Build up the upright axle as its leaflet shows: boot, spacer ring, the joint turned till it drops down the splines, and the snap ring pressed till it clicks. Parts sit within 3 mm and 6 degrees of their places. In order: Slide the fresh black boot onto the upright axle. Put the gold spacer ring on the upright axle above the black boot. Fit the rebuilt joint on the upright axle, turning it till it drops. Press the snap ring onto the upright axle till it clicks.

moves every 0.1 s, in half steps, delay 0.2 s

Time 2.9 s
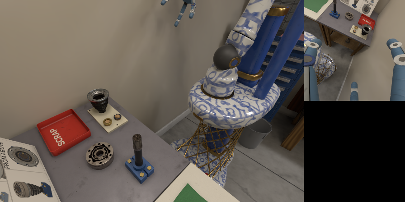C538 R528541458451569446432508573142t500418647i571541647m429541647e611497428

hold
R491504495502498499500t500506500i495497500m505497500
R477510486506494498500t500512500i490494500m510494500
R456520470510488498500t500511500i490494500m510494500
R435530457514482498500t500509499i491495499m509495499
R422538450516480498500t500506500i497498500m503498500
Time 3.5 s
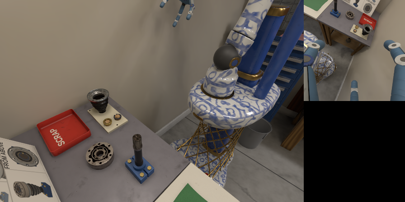C538 R522545454455572447427505568124t500430647i561535647m439535647e608496428

R416540446518478497500t500505500i497498500m504498500
R414542442520478496500t500499501i493496501m507496501
R414542442520478496500t500512502i476486500m524486500
R412542443520478496500t500501500i499500500m500500499
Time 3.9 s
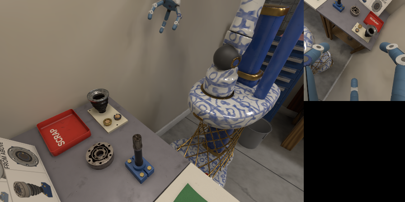C538 R507552444465579450418499557114t500434647i556532647m444532647e594492427

R412542443520476496500t500510500i491495500m509495500
R412542443518476497500t500495498i512507499m488507499
R414542442519478499500t500496499
R412544443519478499500
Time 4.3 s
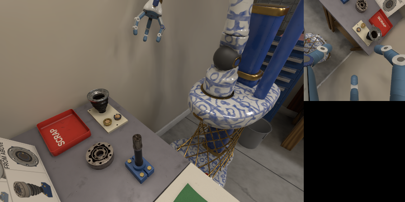C538 R489562432476587457409495541096t500441648i547527648m453527647e571490416

R414542442519478499500
R414542442518478497500
R414542442520476496500
R412544443521476498500
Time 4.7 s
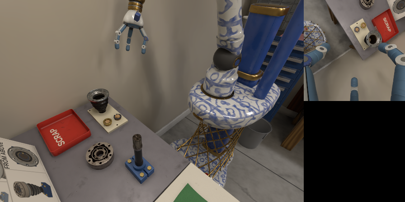C538 R468572418487594468403493521113t500436647i556532647m444532647e550496403

R414542442519478499500
R414542442518478497500
R414542442518478497500e422570460
R420550446519476499500e427574465
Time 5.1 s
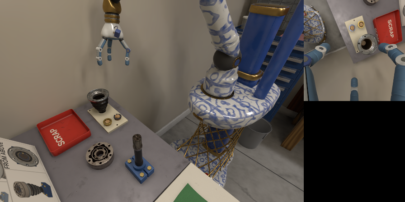C538 R450582406495598481400495503113t500436647i556532647m444532647e532508394

R429564453519474499500
R451578468519476499500
R474588483519478499500
R493576492514482498500
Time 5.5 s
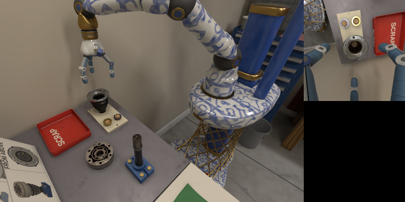C538 R438594398499600493401498486113t500436647i556532647m444532647e518524388

R499554498508490499500
R501530502
R501512502501500502500
hold
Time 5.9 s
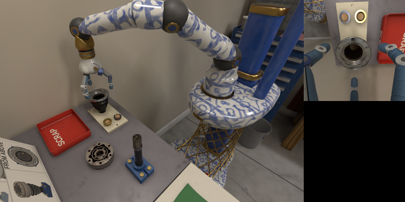C538 R437607397501600500403501478113t500436647i556532647m444532647e516529384

hold
R498502501
R499514503
R499528507
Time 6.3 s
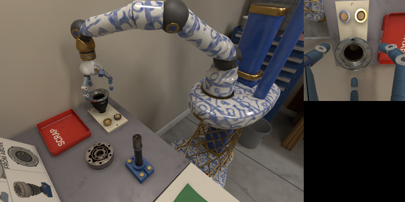C538 R437607397500600500402500478113t500436647i556532647m444532647e516529384

R498532505
R499530503
R500518500
hold
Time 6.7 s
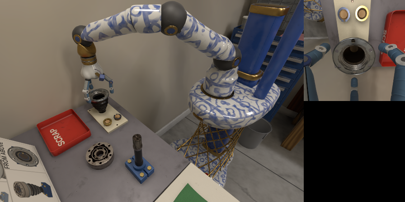C538 R437614398500600500402500478113t500436647i556532647m444532647e514531384

hold
Rt500506500i498499500m502499500
Rt500508500i496498500m504498500
hold
Rt500502500i496498500m504497500
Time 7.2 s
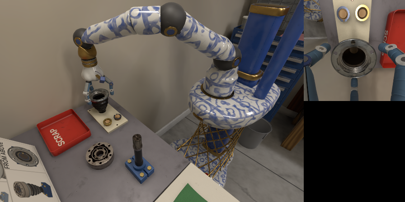C538 R437614398500600500402500478108t500440647i554531647m446531647e514532384

Ri496498500m504497500
Ri496497500m504497500
Rt500502500i496497500m505498500
Rt500503500i496497500m501500500
Rt500499500i499499500m502499500
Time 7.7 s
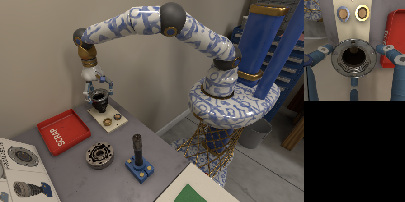C538 R437614398500600500402500478099t500442647i549529647m450528646e514531384

Rt500510500i485492499m515491499
Rt500521498i472484495m529483495
Rt500530496i464480491m537479491
Rm535480491
hold
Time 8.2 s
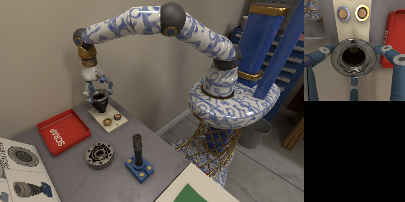C538 R437614398500600500402500478093t500444647i547527646m453527646e514532384

Rm533480491
Ri467481491
hold
R501496502t500525496i470482492m530481492
R501482502t500522497i472483494m527483494
R501464502t500520498i475484495m525484495e507490497
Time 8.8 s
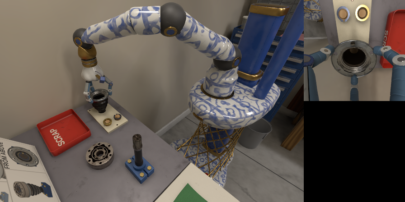C538 R437614398500600500402500478090t500445647i545526646m455526646e514531384

R503436501t500520498i476485496m524485496e512482502
R503414497t500519498i477486496m523486496e516474507
R512404487500498500500t500518498i477486496m522486496e523468504
R522410469i478487496
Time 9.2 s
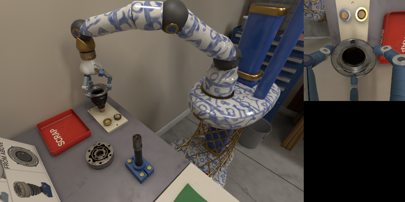C538 R437602398500600500402500478092t500444647i546526647m454526647e516528385

R537426448t500518499m522487497
R548442433
R556452424
R556454424i479487497m522487497
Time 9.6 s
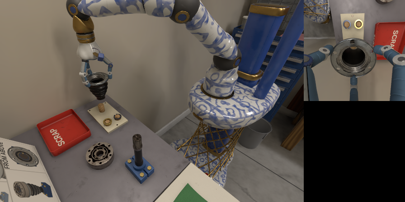C538 R444586388499600500403499477094t500443646i547526647m453526647e525519381

R554454424m522487496e553472472
R554454424i479488497e552478473
R555458422
R557460421
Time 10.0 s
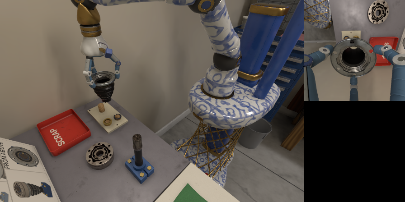C538 R456576371499600500403499477094t500443646i547526647m452526647e537512375

R558466420
R558472419
R558478419
R560482418
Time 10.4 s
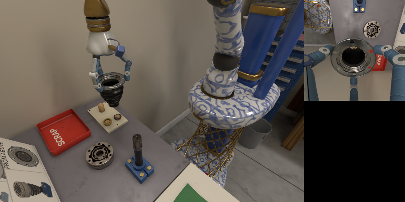C538 R468569354499600500403499477094t500443646i547526647m452526647e548508372

R557488421e536500477
R550494430
R537498446
R523498467
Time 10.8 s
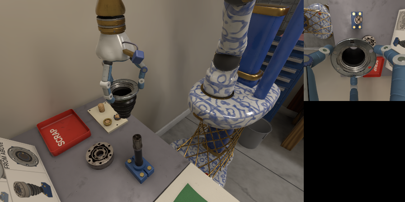C538 R481566335499600500403499477094t500443646i547526647m452526647e556508367

R511500485
hold
hold
hold
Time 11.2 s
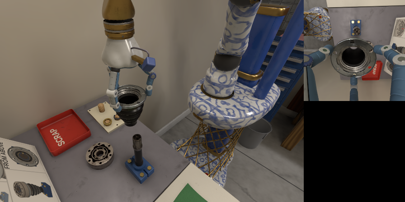C538 R483566332499600500403499477094t500443646i547526647m452526647e558508366

hold
R506498489t500522498i475485495m526485495
R513500478500502500500t500528497i467481492m533481492
R519502467t500529496i466480491m534480491
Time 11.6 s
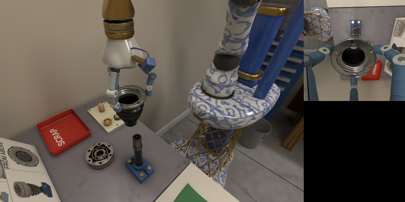C538 R484566331499600500403499477094t500443646i547526647m452526647e558508366

R521504461500502500500m535480491
R518508465500502500500
R514512475
R507514486500502500500
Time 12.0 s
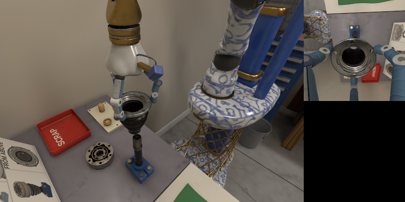C538 R488568324499600500402499479094t500443647i547526647m453526647e559509363

R504518494
R501526497
R500536500
R500548500
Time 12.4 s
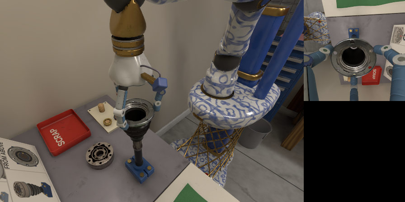C538 R489573322499600500402499480094t500444647i547526647m453526647e560510362

R500558500
R500570500e503514481
R500580500e502518478
R500588500e497520477
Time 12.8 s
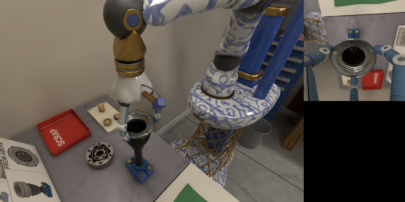C538 R489587322499600500402499480094t500444647i547526647m453526647e560512360

R503588501
R501568502
R500546500t500522498i474485495m526484495
R500524500t500507500i491495500m509494500
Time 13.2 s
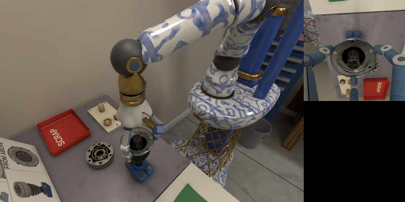C538 R489603322499600500402499479094t500444647i547526647m453526647e559516355

R500510500t500499500i501500500m499500500
R502504499499500498500t500499500i501500500m499501500
Rt500498500i501500500m499501500
Rt500498500i502501500m499501500
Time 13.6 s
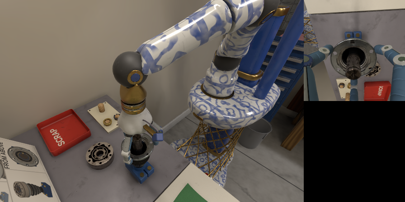C538 R489607322500600500402500480098t500442646i549527647m450528647e559517354

Rt500495500i505503500m496502500
Rt500496500i506504500m496503500
Rt500498500i504503500
hold
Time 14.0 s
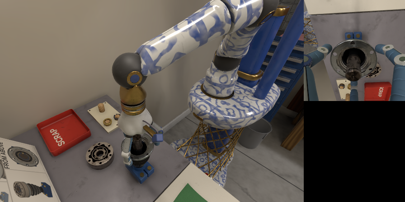C538 R489607322500600500402500480106t500438647i553529647m447529647e559517354

R498496501m500501500
R500482500
R501462502
R498436505
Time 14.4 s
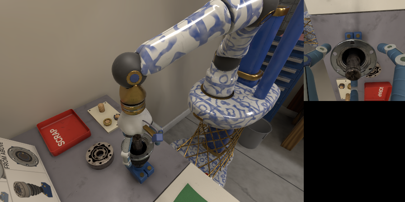C538 R489605322500600500402500480108t500438647i554531647m446531647e559517355

R492422512501500502500t500503500i498499500m502499500
R480432530494500507500t500509500i493496500m507496500
R468452549488500513500t500512500i490495500m510494500e514462540
R464476555483500522500i490495500m510494500
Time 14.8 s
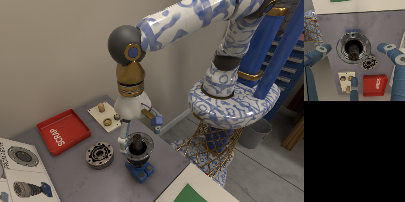C538 R486590326496600497402496480099t500443647i551529647m450529647e560511360

R468492549481500527500t500506500i490494500m510494500
R471500546481500529500t500503500i490494500m510494500
R470504544482500531500t500504500i490494500m510494500
R470508544483500533500t500507500i489494500m511494500
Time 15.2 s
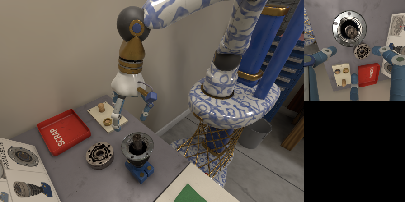C538 R479588336480597484405477481078t500451647i540523647m460523647e565502371

R470512549487502531500t500512500i495498500m505497500
R461522559493502526500t500512500i495497500m505497500
R453532566499502520500t500503500i495497499m505497499
R449538566509502505500t500509498i483490495m516491495
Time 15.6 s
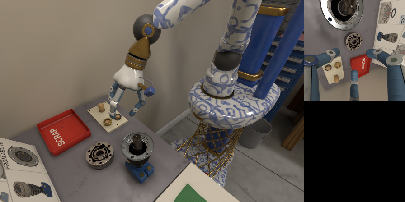C538 R471591346459588476412455485058t500462647i532519647m469518647e566497382

R452538563513502490500t500501500i499499500m501499500
R457536549517500478500t500511498i490494497m510494497
R465532542519500471500t500500501i507504502m493504502e441548450
R470528538518500469500
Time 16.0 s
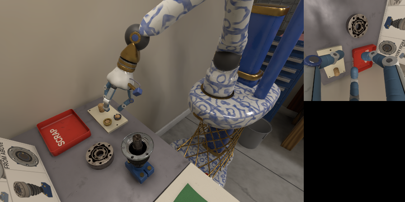C538 R461599360463592483410461481042t500467646i523513645m477513645e555502378

R471526535516500470500t500496501
R469528536515500468500
R471536535513500469500
R469554536509500475500
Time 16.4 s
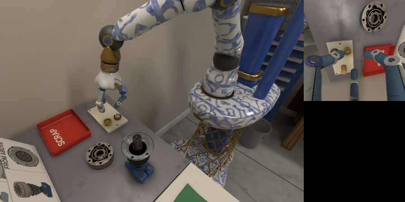C538 R455605368486599495404485478049t500467647i528516646m472516646e540513371

R470570538504500483500
R479582528
R489582515
R496564506
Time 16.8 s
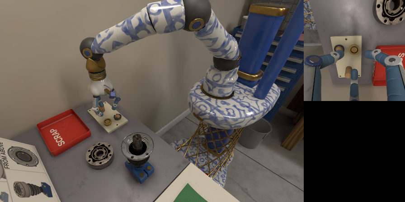C538 R450620375500600500402500478050t500467646i528516646m472516646e525526371

R499542503
R500520500e496512491
hold
hold
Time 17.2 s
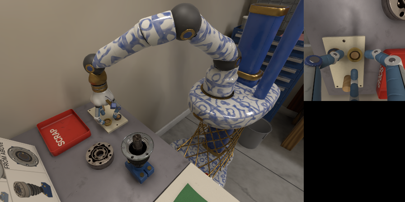C538 R449630376500600500402500478050t500466646i528516646m472516646e522531370

hold
hold
hold
R500512500
R498524501
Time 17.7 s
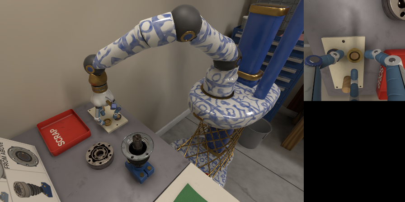C538 R449630376500600500402499478050t500466646i528516646m472516646e522531370

R498528501501500497500
R500522500
R499512498
R499504498
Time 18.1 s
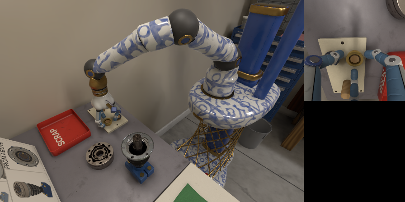C538 R449635376501600500402501478050t500466646i528516646m472516646e520534370

R500500500
Rt500503500i498499500m502499500
Rt500505500i496498500m504498500
hold
Rt500505500i496498500m504498500
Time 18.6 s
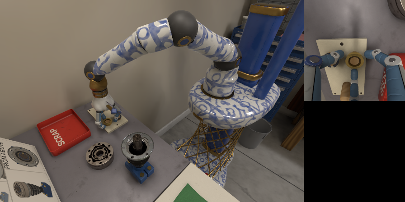C538 R449636376501600500403501478048t500468646i528516646m472516646e520534370

Rt500505500i496498500m504498500
Rt500505500i496498500m504498500
Rt500500501i499499500m504498500
Rt500505498i494496498m506497498
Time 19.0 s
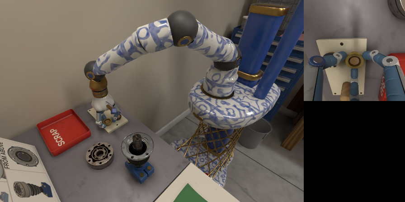C538 R449636376501600500403501478037t500474647i523514647m477514647e520534370

Rt500515493i481489491m518489491
Rt500525487i470483481m528483482
R500496500t500526486i468481478m531482479
R500480500t500525487i469481479
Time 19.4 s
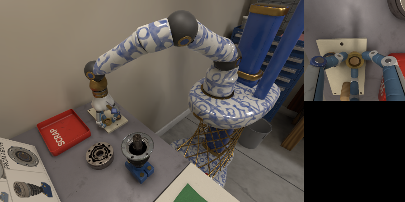C538 R449636376501600500403501478034t500476646i522513646m478512646e520534370

R502458499i470481480m531483480
R504430494
R509408485
R523404471
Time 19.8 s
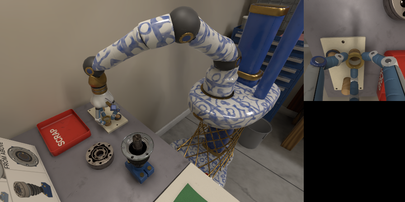C538 R449627375500600500402500478033t500476646i522513646m479512646e523530370

R535410453e553456487
R544420439e556462479
R551430428
R554438424
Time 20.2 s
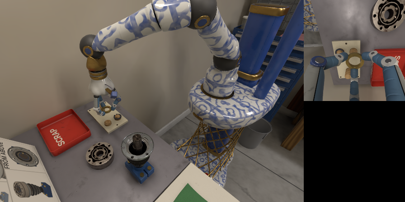C538 R456607366500600500402500478033t500476646i522513646m479512646e534520368

R557444421
R560452418
R561462415
R560474418e545496478
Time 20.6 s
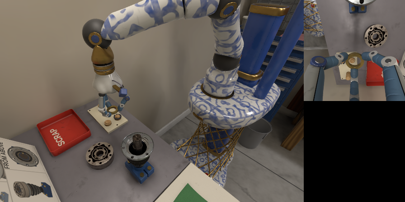C538 R468595349500600500402500478033t500476646i522513646m479512646e546514365

R557484421500498500500
R543494440
R529496460
R514500481
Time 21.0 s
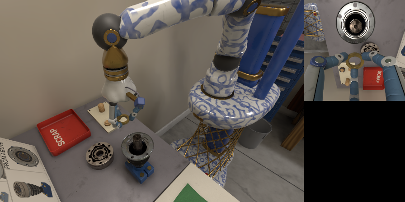C538 R481591332499600500403499477033t500476646i522513646m479512646e555513361

R504500494499500498500
hold
hold
hold
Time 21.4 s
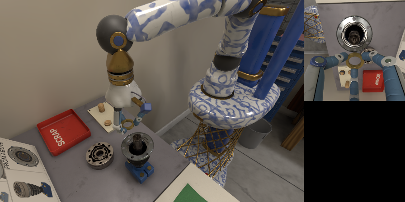C538 R482591330500600500403500477033t500476646i522513646m479512646e555513361

R511500489t500524488i470481480m531484480
R524502475
R532506468
R533510469
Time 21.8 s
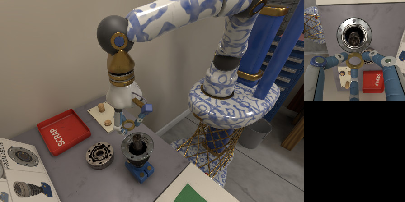C538 R485592327500600500403500477033t500476646i522513646m479513645e557513360

R524516480
R511520489
R503518497
R500514500
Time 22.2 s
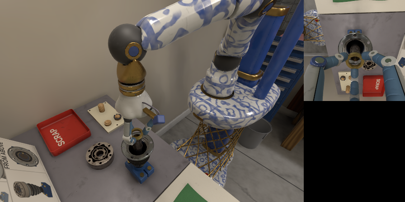C538 R489596323500600500403500477033t500476646i522513646m479513645e560513358

R500512500
R500516500
R500524500
R500532500
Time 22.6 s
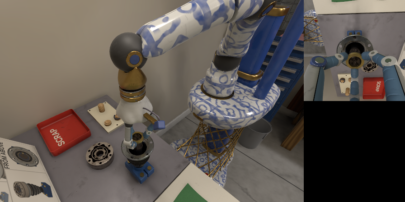C538 R489598323500600500403500477033t500476646i522513646m479513645e559514358

R500532500
R501528502t500519492i475486487m524487487
R500518500t500506498i491495497m509495497
R500508500t500499500i501500500m499500500
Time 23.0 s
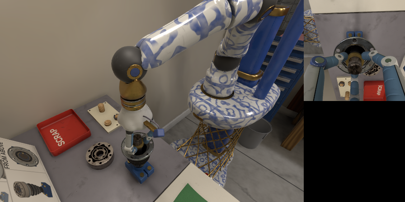C538 R489605323500600500403500477034t500476646i522513646m479513645e558516356

R500504500t500499500i501500500m499501500
Rt500499500i501501500m498501500
Rt500499500i501501500m498501500
R500504500i501501500
R500500500t500499499i502501500
R500484500e506500498
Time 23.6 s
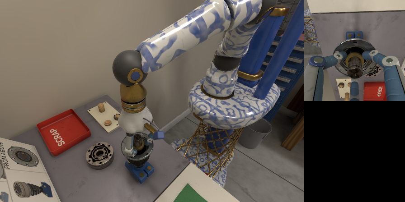C538 R489606323500600500403500477037t500474646i524514646m478513645e558516356

R498462501t500497499i503502500m497502500
R491434504t500491501i507504501m491505501
R480418508499502503500t500485501i511507500m487507501
R460436514493504509500t500482501i515509500m484509501
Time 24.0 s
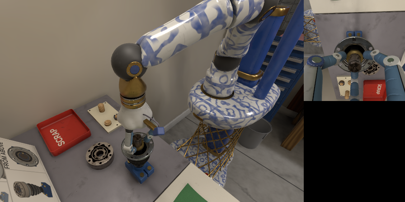C538 R488598323500600500403500477045t500470645i527516646m475515646e559514357

R444464516483508517500t500481500i516510500m483509500
R437488519479508523500t500481500i517510500m483509500
R437500521479508528500t500482500i517510500m483510500
R431516521482508525500t500487500
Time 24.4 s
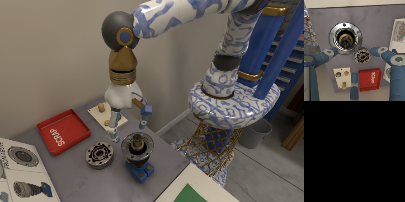C538 R477589326489599490402487482088t500447646i545526647m456526647e558510363

R423530522490510517500m493504500
R428544518502510499500
R439550514511510485500i501500500
R451556511517508474500
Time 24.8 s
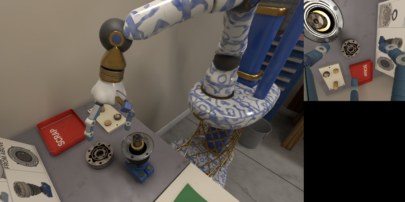C538 R462594330478596485403476490114t500435646i556533646m444532647e551513363

R461560509519506471500
R467574509514506477500
R471588509510506483500e437586493
R481594506e459568490
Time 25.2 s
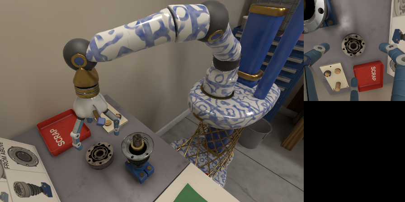C538 R452611333498600499400498495115t500435646i557533646m444532647e532532358

R488592503501502497500e478552489
R494570502
R498546501
R500522500
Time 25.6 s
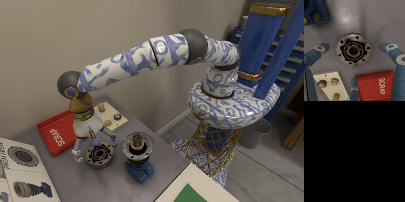C538 R450628334501600501400501496115t500435646i557533646m444532647e525545357

hold
hold
hold
hold
R503516501498500501500
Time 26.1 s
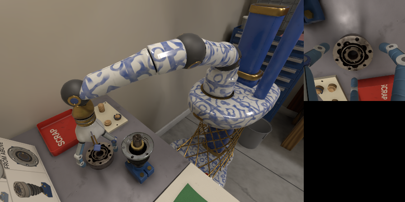C538 R450630334500600501400500496115t500435646i557533646m444532647e525546356

R504534500
R504538500
R504532500
R503518501
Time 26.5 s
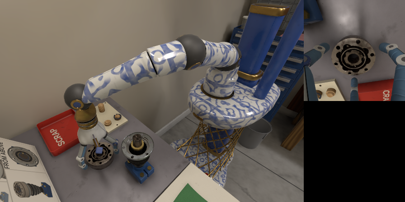C538 R451635334500600500400500496115t500435646i557533646m444532647e525547356

hold
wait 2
Rt500506500i495497500m504498500
hold
hold
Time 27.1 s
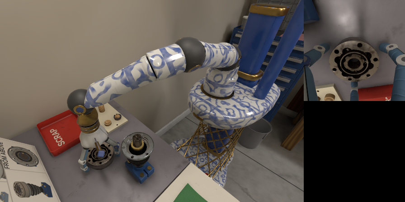C538 R451638334500600500400500496113t500435646i556532647m444532647e525548355

Ri495497500m504498500
Ri495497500m504498500
Rt500501500i495497500m504498500
Rt500503500i495497500m504498500
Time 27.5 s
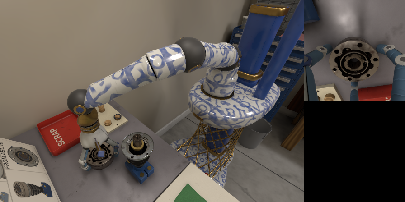C538 R451638334500600500400500496101t500440646i550529646m449530647e525548355

Rt500504500i499500500m504498500
Rt500504500m499500500
Rt500500501i498499500m501499500
Rt500513500i480488498m519489498
R500500500t500528496i463478491m537479491
Rt500538491i453473482m547473483
hold
R500490500
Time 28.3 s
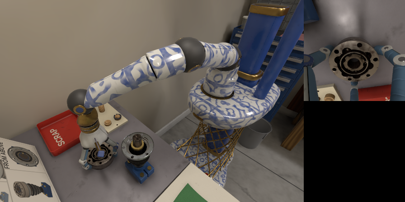C538 R451638334500600500400500496093t500445646i547527646m453527646e525548355

R500474500t500536492
R503448501i454473482
R505418502
R511396500498496501500
R519388499498490501500
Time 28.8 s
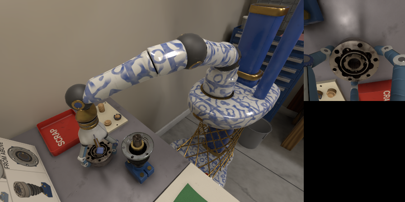C538 R452629334500600500400500496093t500446646i546527646m453527646e527543356

R532392498500484500500e538444504
R540396499502478499500e545444504
R546402497500476500500
R551404497500474500500
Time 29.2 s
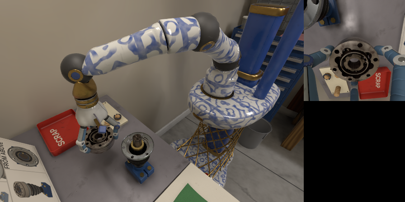C538 R457607333500600499401500485093t500446646i546527646m453527646e534531358

R559416496500474500500
R569436494502476499500
R567460495502480499500
R551480497500486500500m547475483
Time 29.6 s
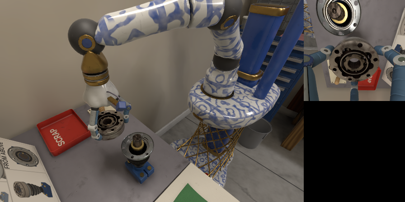C538 R470591332500600499406499467093t500446646i546527646m453527646e546517361

R530490499500492500500
R513494499
hold
hold
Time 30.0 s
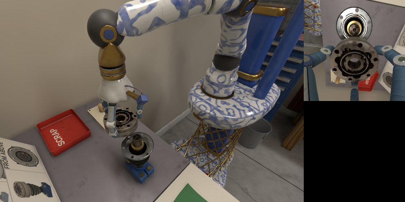C538 R477589332499600499408499460093t500446646i547527646m453528646e552513362

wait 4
R501492502
hold
hold
R513492495
R524494486
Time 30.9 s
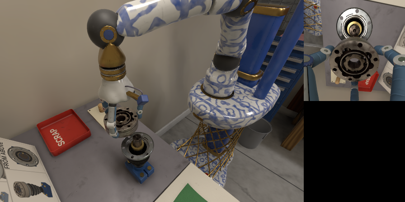C538 R477589332500600500408500460093t500446646i547527646m453528646e552513362

R534494478
R538494472
R540494471
R539496474e526498490
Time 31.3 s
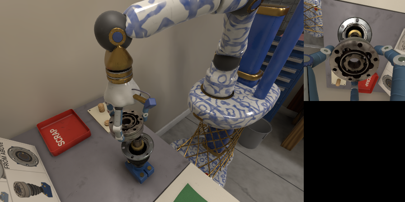C538 R483589327500600500408499460093t500446646i547527646m453528646e556511362

R527502482e518502491
R515508490e506502493
R506508498
R502506499
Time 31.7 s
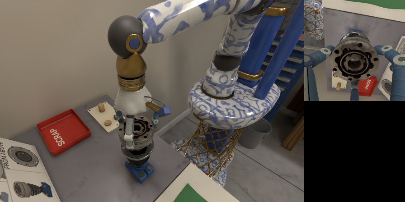C538 R489591323500600500408500460093t500446646i547527646m453528647e560511360

R501506502i453474482
R499506503500498500500
R501502502500494500500
R501500502500490500500
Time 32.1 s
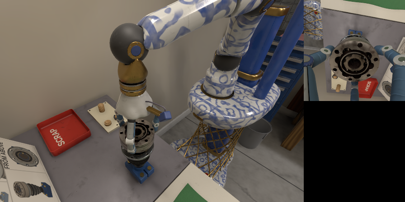C538 R489594322499600499409499460093t500446646i547527646m453528646e560512360

R501500502499490498500
R503498501501490497500
R503496501500490500500
R501492504500488500500
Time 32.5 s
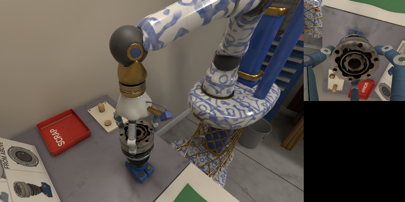C538 R489595322500600500412500453093t500446646i547528646m453528646e559512360

R501492504500488500500
R501492504500488500500
R501492504500488500500i456470482m550478483
R501492502500502500500
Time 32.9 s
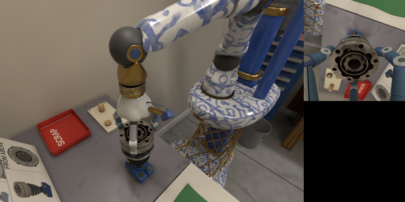C538 R489595322500600499415500447093t500447646i544531646m450526647e559512360

hold
hold
Ri456470482m551478482
hold
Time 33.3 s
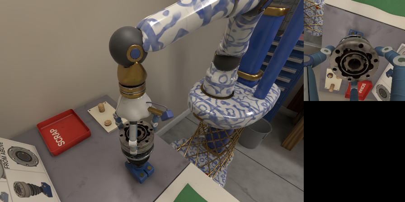C538 R489595322500600500414500449093t500446646i545529646m451527647e559512360

R501494502500500500500
R501500502500502500500
R501508502500502500500
R503518501
R503524501
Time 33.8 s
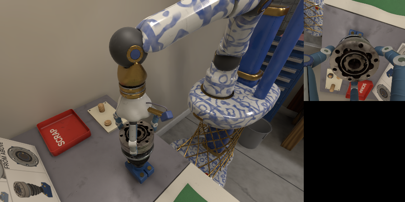C538 R489596322500600500413500451093t500446646i546529646m453528647e559512360

R502524499
R502526499t500518498i476483496m527488496
R502518499t500501500i500500501m500500501
Rt500499500i501501500m499500500
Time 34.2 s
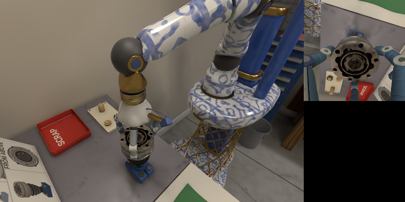C538 R489601322500600500413500451093t500446646i546529646m453528647e558513359

R502508499t500498500m499500500
R500506500t500498500i501500500m499500500
Rt500498500i502501500m499501500
Rt500493500i506502500m495503500
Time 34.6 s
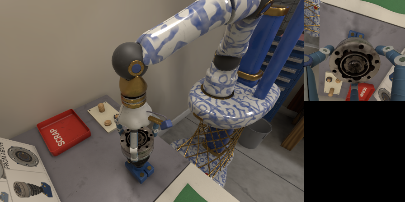C538 R489602322500600500413500450099t500444646i549530647m449530647e558514358

Rt500494500m495503500
Ri504500500m497501500
Rt500499500m500499500
R500490500m501499500
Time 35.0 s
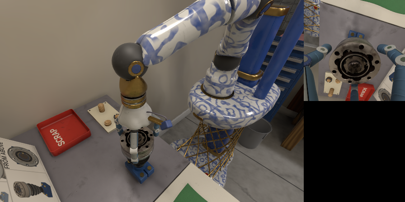C538 R489602322500600500413500450109t500438646i554532647m445532647e558514358

R500472500
R497454508t500508500i495497500m504498500
R492440518498504501500t500512500i490495500m509495500
R487446531495512504500i489494500m510494500
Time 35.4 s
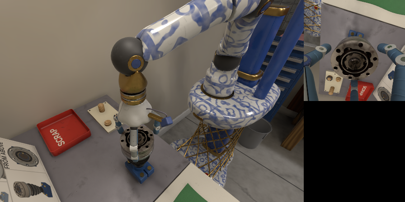C538 R489595323500600499413500451103t500442646i552530647m447530647e558512360

R483464543490520508500t500507500i489494500m510494500
R480482547486524514500i490494500m510494500e524468533
R478494548484524519500t500503500i490494500m510494500
R479500545481522523500t500505500i490494500m510494500
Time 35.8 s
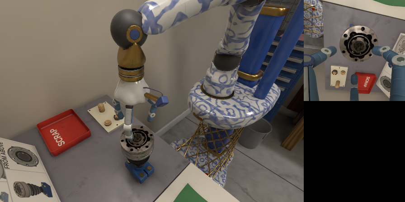C538 R485588331493600493408491462081t500450646i541524647m458524647e562505367

R481502544479520523500t500510500i490494500m511494500
R483504543481520523500t500512500i496497500m505497500
R482506542481520523500t500512500i495497500m505497500
R481508544481522523500t500502500i495497499m506497499
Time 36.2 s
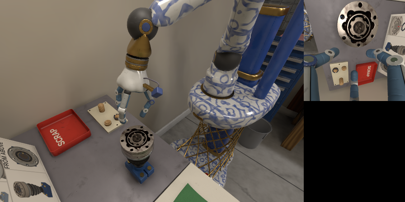C538 R480589341473594480407469482056t500462646i530517647m469517647e567498378

R481512549481522523500t500512497i480489493m520488493
R477518555484526515500t500503500i499500500m502499500
R470526564488530507500t500511498i490495497m510494497
R466534565493532499500t500498502i509505503m491505503
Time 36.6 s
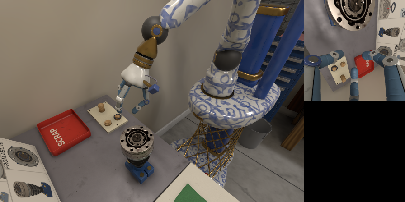C538 R476591351458587474410456501032t500470645i518511643m482510644e569494388

R469536562497530488500
R470532553503528480500m492505502
R475526545505524474500
R479524539508520471500
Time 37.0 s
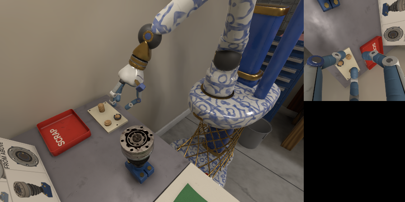C538 R469599364459589482410463522044t500469647i526515646m474515646e562497384

R478522537510518470500e450544445
R477522535510518470500
R480522536507520469500
R480524536508520471500
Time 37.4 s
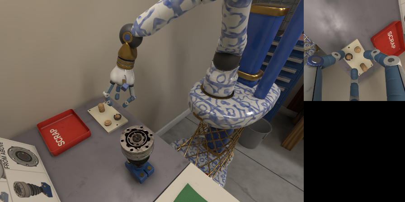C538 R465604372477597492408481534047t500469647i527515646m473516647e552506373

R479530534508522471500
R481540533506522476500
R480552536503522486500
R485566532501516493500
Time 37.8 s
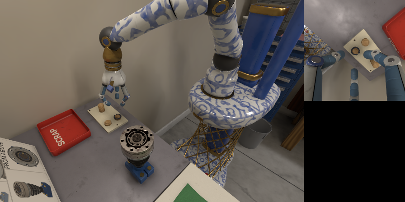C538 R461612381498600499414499550047t500469647i527515646m473516647e537517369

R489580522
R493574514
R498556505e482526492
R500532500e493516492
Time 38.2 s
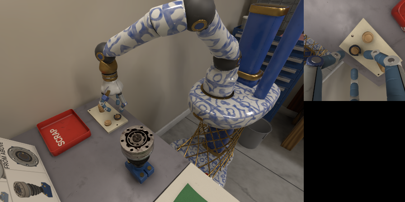C538 R459628386501600500416501555047t500469647i527515646m473516647e528525369

Re499506496
hold
hold
hold
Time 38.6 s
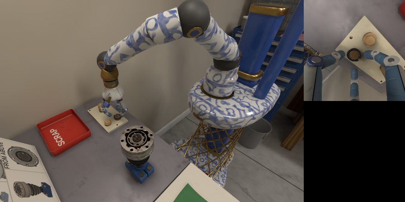C538 R459630386500600500416500554047t500469647i527515646m473516647e527527368

hold
R500510500500502500500
R500520500
R500522500
R502520499
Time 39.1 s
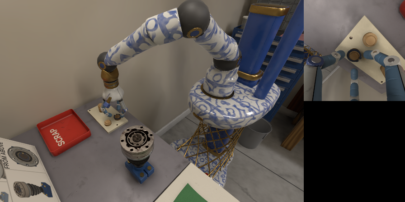C538 R459633386500600500417500555047t500469647i527515646m473516647e526528368

R502512499
R500504500501500502500
hold
Rt500506500i496498500m504498500
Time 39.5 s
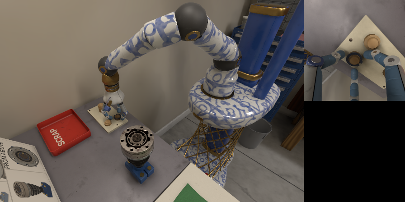C538 R459635385500600500417500555047t500469647i527515646m473516647e526530367

hold
Rt500506500i496498500m504498500
Rt500506500i496498500m504497500
Rt500506500i496498500m504497500
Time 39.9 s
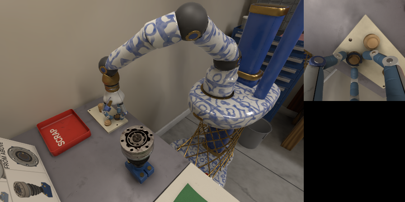C538 R459635386500600500417500555038t500474647i524514646m476514647e526529367

Rt500506500i496498500m504497500
Rt500502499i499499499m501499499
Rt500505498i495497498m506497498
Rt500506497i493496497m507496497
Rm508496497
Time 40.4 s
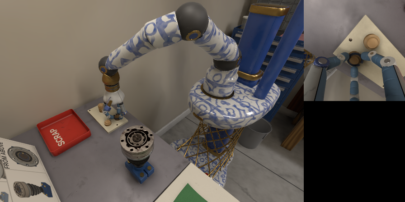C538 R459635385500600500417500555031t500479647i521512646m478512647e526529367

R500498500
R500496500t500504499m506497498
R500494500t500503499i494497498m506497498
R501490502t500504498i493496497m507496497
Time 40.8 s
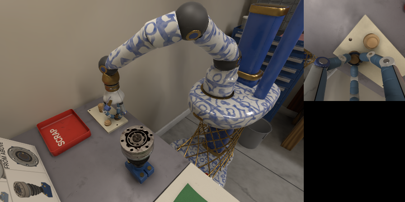C538 R459634386500600500417500555023t500483645i518510645m482510645e526529367

R501482502t500505498i492496497m508496497
R500468500i491495496m508495496
R504444494
R507420486
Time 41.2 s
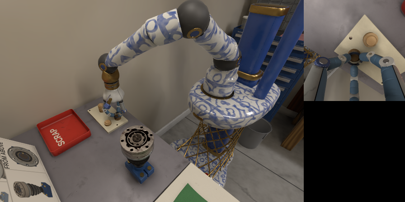C538 R459629386500600500417500555023t500483646i518510645m482510646e527527368

R515410468t500506497m509496496e545462493
R526414446e554466485
R535424427e558468483
R540434422e556474484
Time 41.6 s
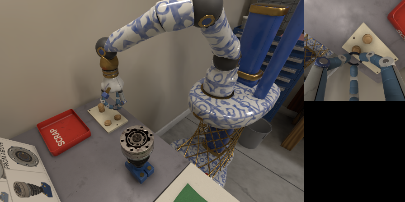C538 R463610377499600500417499555023t500483645i518510645m482509646e537519367

R542438416e554478485
R541440414e550482486
R542444412e546486486
R543452409e542492485
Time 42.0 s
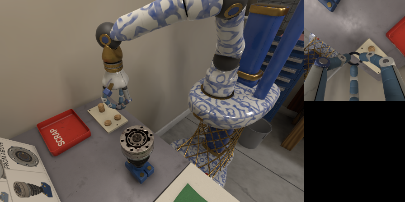C538 R471598361499600500417499555023t500483645i518510645m482510646e549513364

R544462407499500498500e538498482
R547476403
R547490401
R544504407
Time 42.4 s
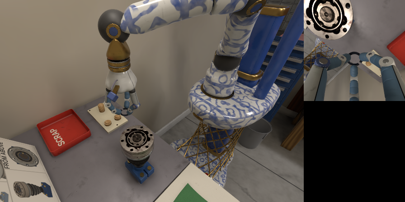C538 R482590338499600500417499555023t500483645i518510645m482510646e558512360

R536510423
R526510446
R514508471499500498500
R506504489
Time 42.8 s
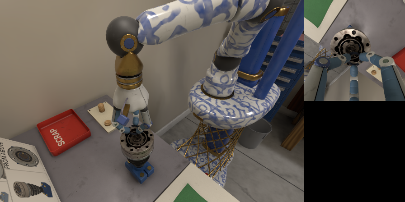C538 R489592323499600500417500555023t500483645i518510645m482510646e562515355

hold
hold
hold
hold
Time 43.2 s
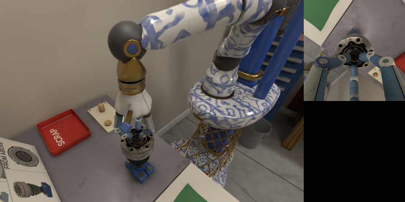C538 R489592322500600500417500555023t500483645i518510645m482510646e562516354

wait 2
R500504500
R499508498
R499510498
R500510500
R500510500
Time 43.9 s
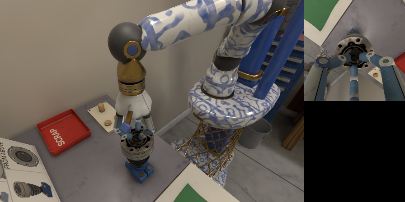C538 R489594322500600500417500555023t500483645i518510645m482510646e562516354

R500510500
R500510500
R500510500
hold
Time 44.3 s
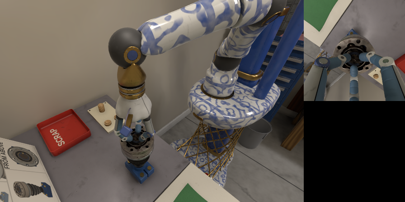C538 R489596322500600500417500555023t500483645i518510645m482509645e562517354

R500500500
hold
hold
hold
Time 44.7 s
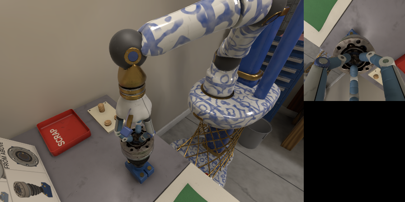C538 R489596322500600500417500555023t500483645i518510645m482509645e562517354

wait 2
R500502500
R500510500
R500518500
R499526498
R499532498
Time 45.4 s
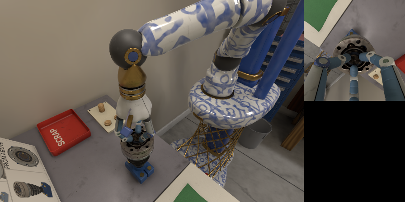C538 R489596322499600499417500555023t500482645i518510645m482509645e562517354

R499532498
hold
R499522498
R499514498
R499506498
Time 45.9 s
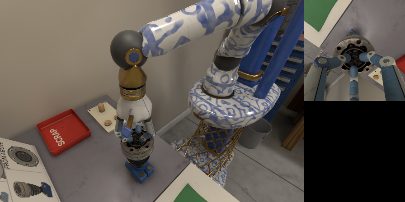C538 R489596322499600499417500555024t500483645i518510645m482510644e562517354

R499498498
hold
R500498500
hold
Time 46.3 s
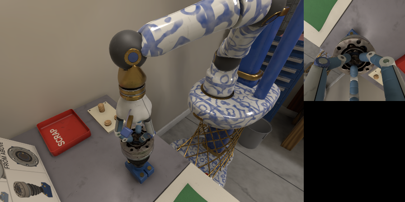C538 R489596322500600500417500555023t500483645i518510645m481510645e562517354

hold
Rt500504498i493496497m508496497
Rt500499500i498499499m503499499
Rt500493501i504502501m497503501
Rt500490501i506503501m495504501
Ri506504501m494504501
Rt500496501i503502501m496502501
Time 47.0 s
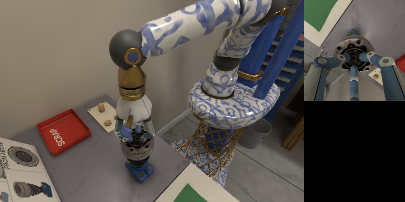C538 R489596322500600500417500555033t500475646i521512646m479512646e562516354

hold
hold
R500490500t500494500i505503500m495503500
R500474500t500488500i510506500m490506500
R503458503499500503500t500485500i513508500m487508500
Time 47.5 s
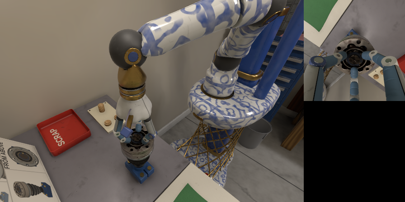C538 R489596322500600500417500555038t500473647i523513647m476514647e562516354

R507446508496500506500
R514440514489500511500
R519442520481500518500
R525448524477500524500e569438574
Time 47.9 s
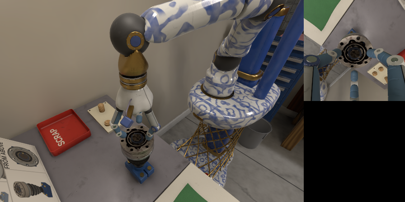C538 R490584323495600496417498556068t500458647i536521647m464521647e567510360

R528452527476500525500i501500500
R528454527477500524500
R525456529479500523500
R522462523480500521500
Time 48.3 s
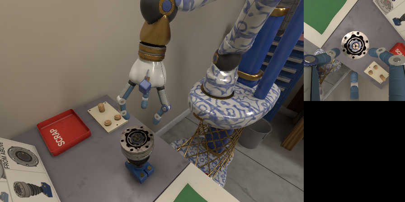C538 R495573328478595478417493556070t500457647i537521647m463522647e580497379

R519474516484500515500e513476592
R515484511489500511500e528492543
R510486504495500509500e530498511
R505490502e518500501
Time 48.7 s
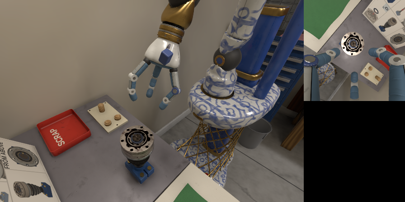C538 R499567332467588467418491557070t500457647i537521647m463522647e584491399

hold
R500500500500500500500
hold
hold
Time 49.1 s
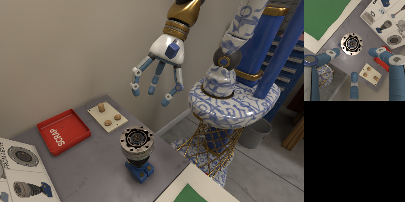C538 R499566333465587466419489557070t500457647i537521647m463522647e586491399

hold
hold
hold
hold
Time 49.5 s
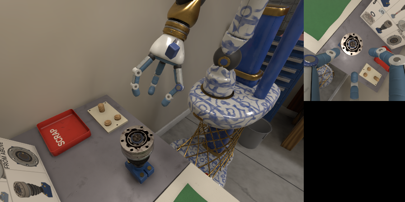C538 R500566333465587466419489557070t500457647i537521647m463522647e587491399

hold
hold
hold
hold
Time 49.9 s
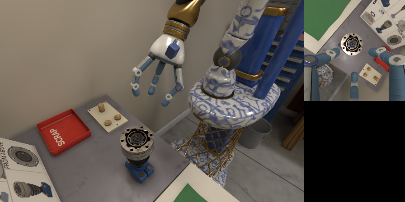C538 R500566333465587466419489557070t500457647i537521647m463522647e587491399

hold
hold
hold
hold
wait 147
done
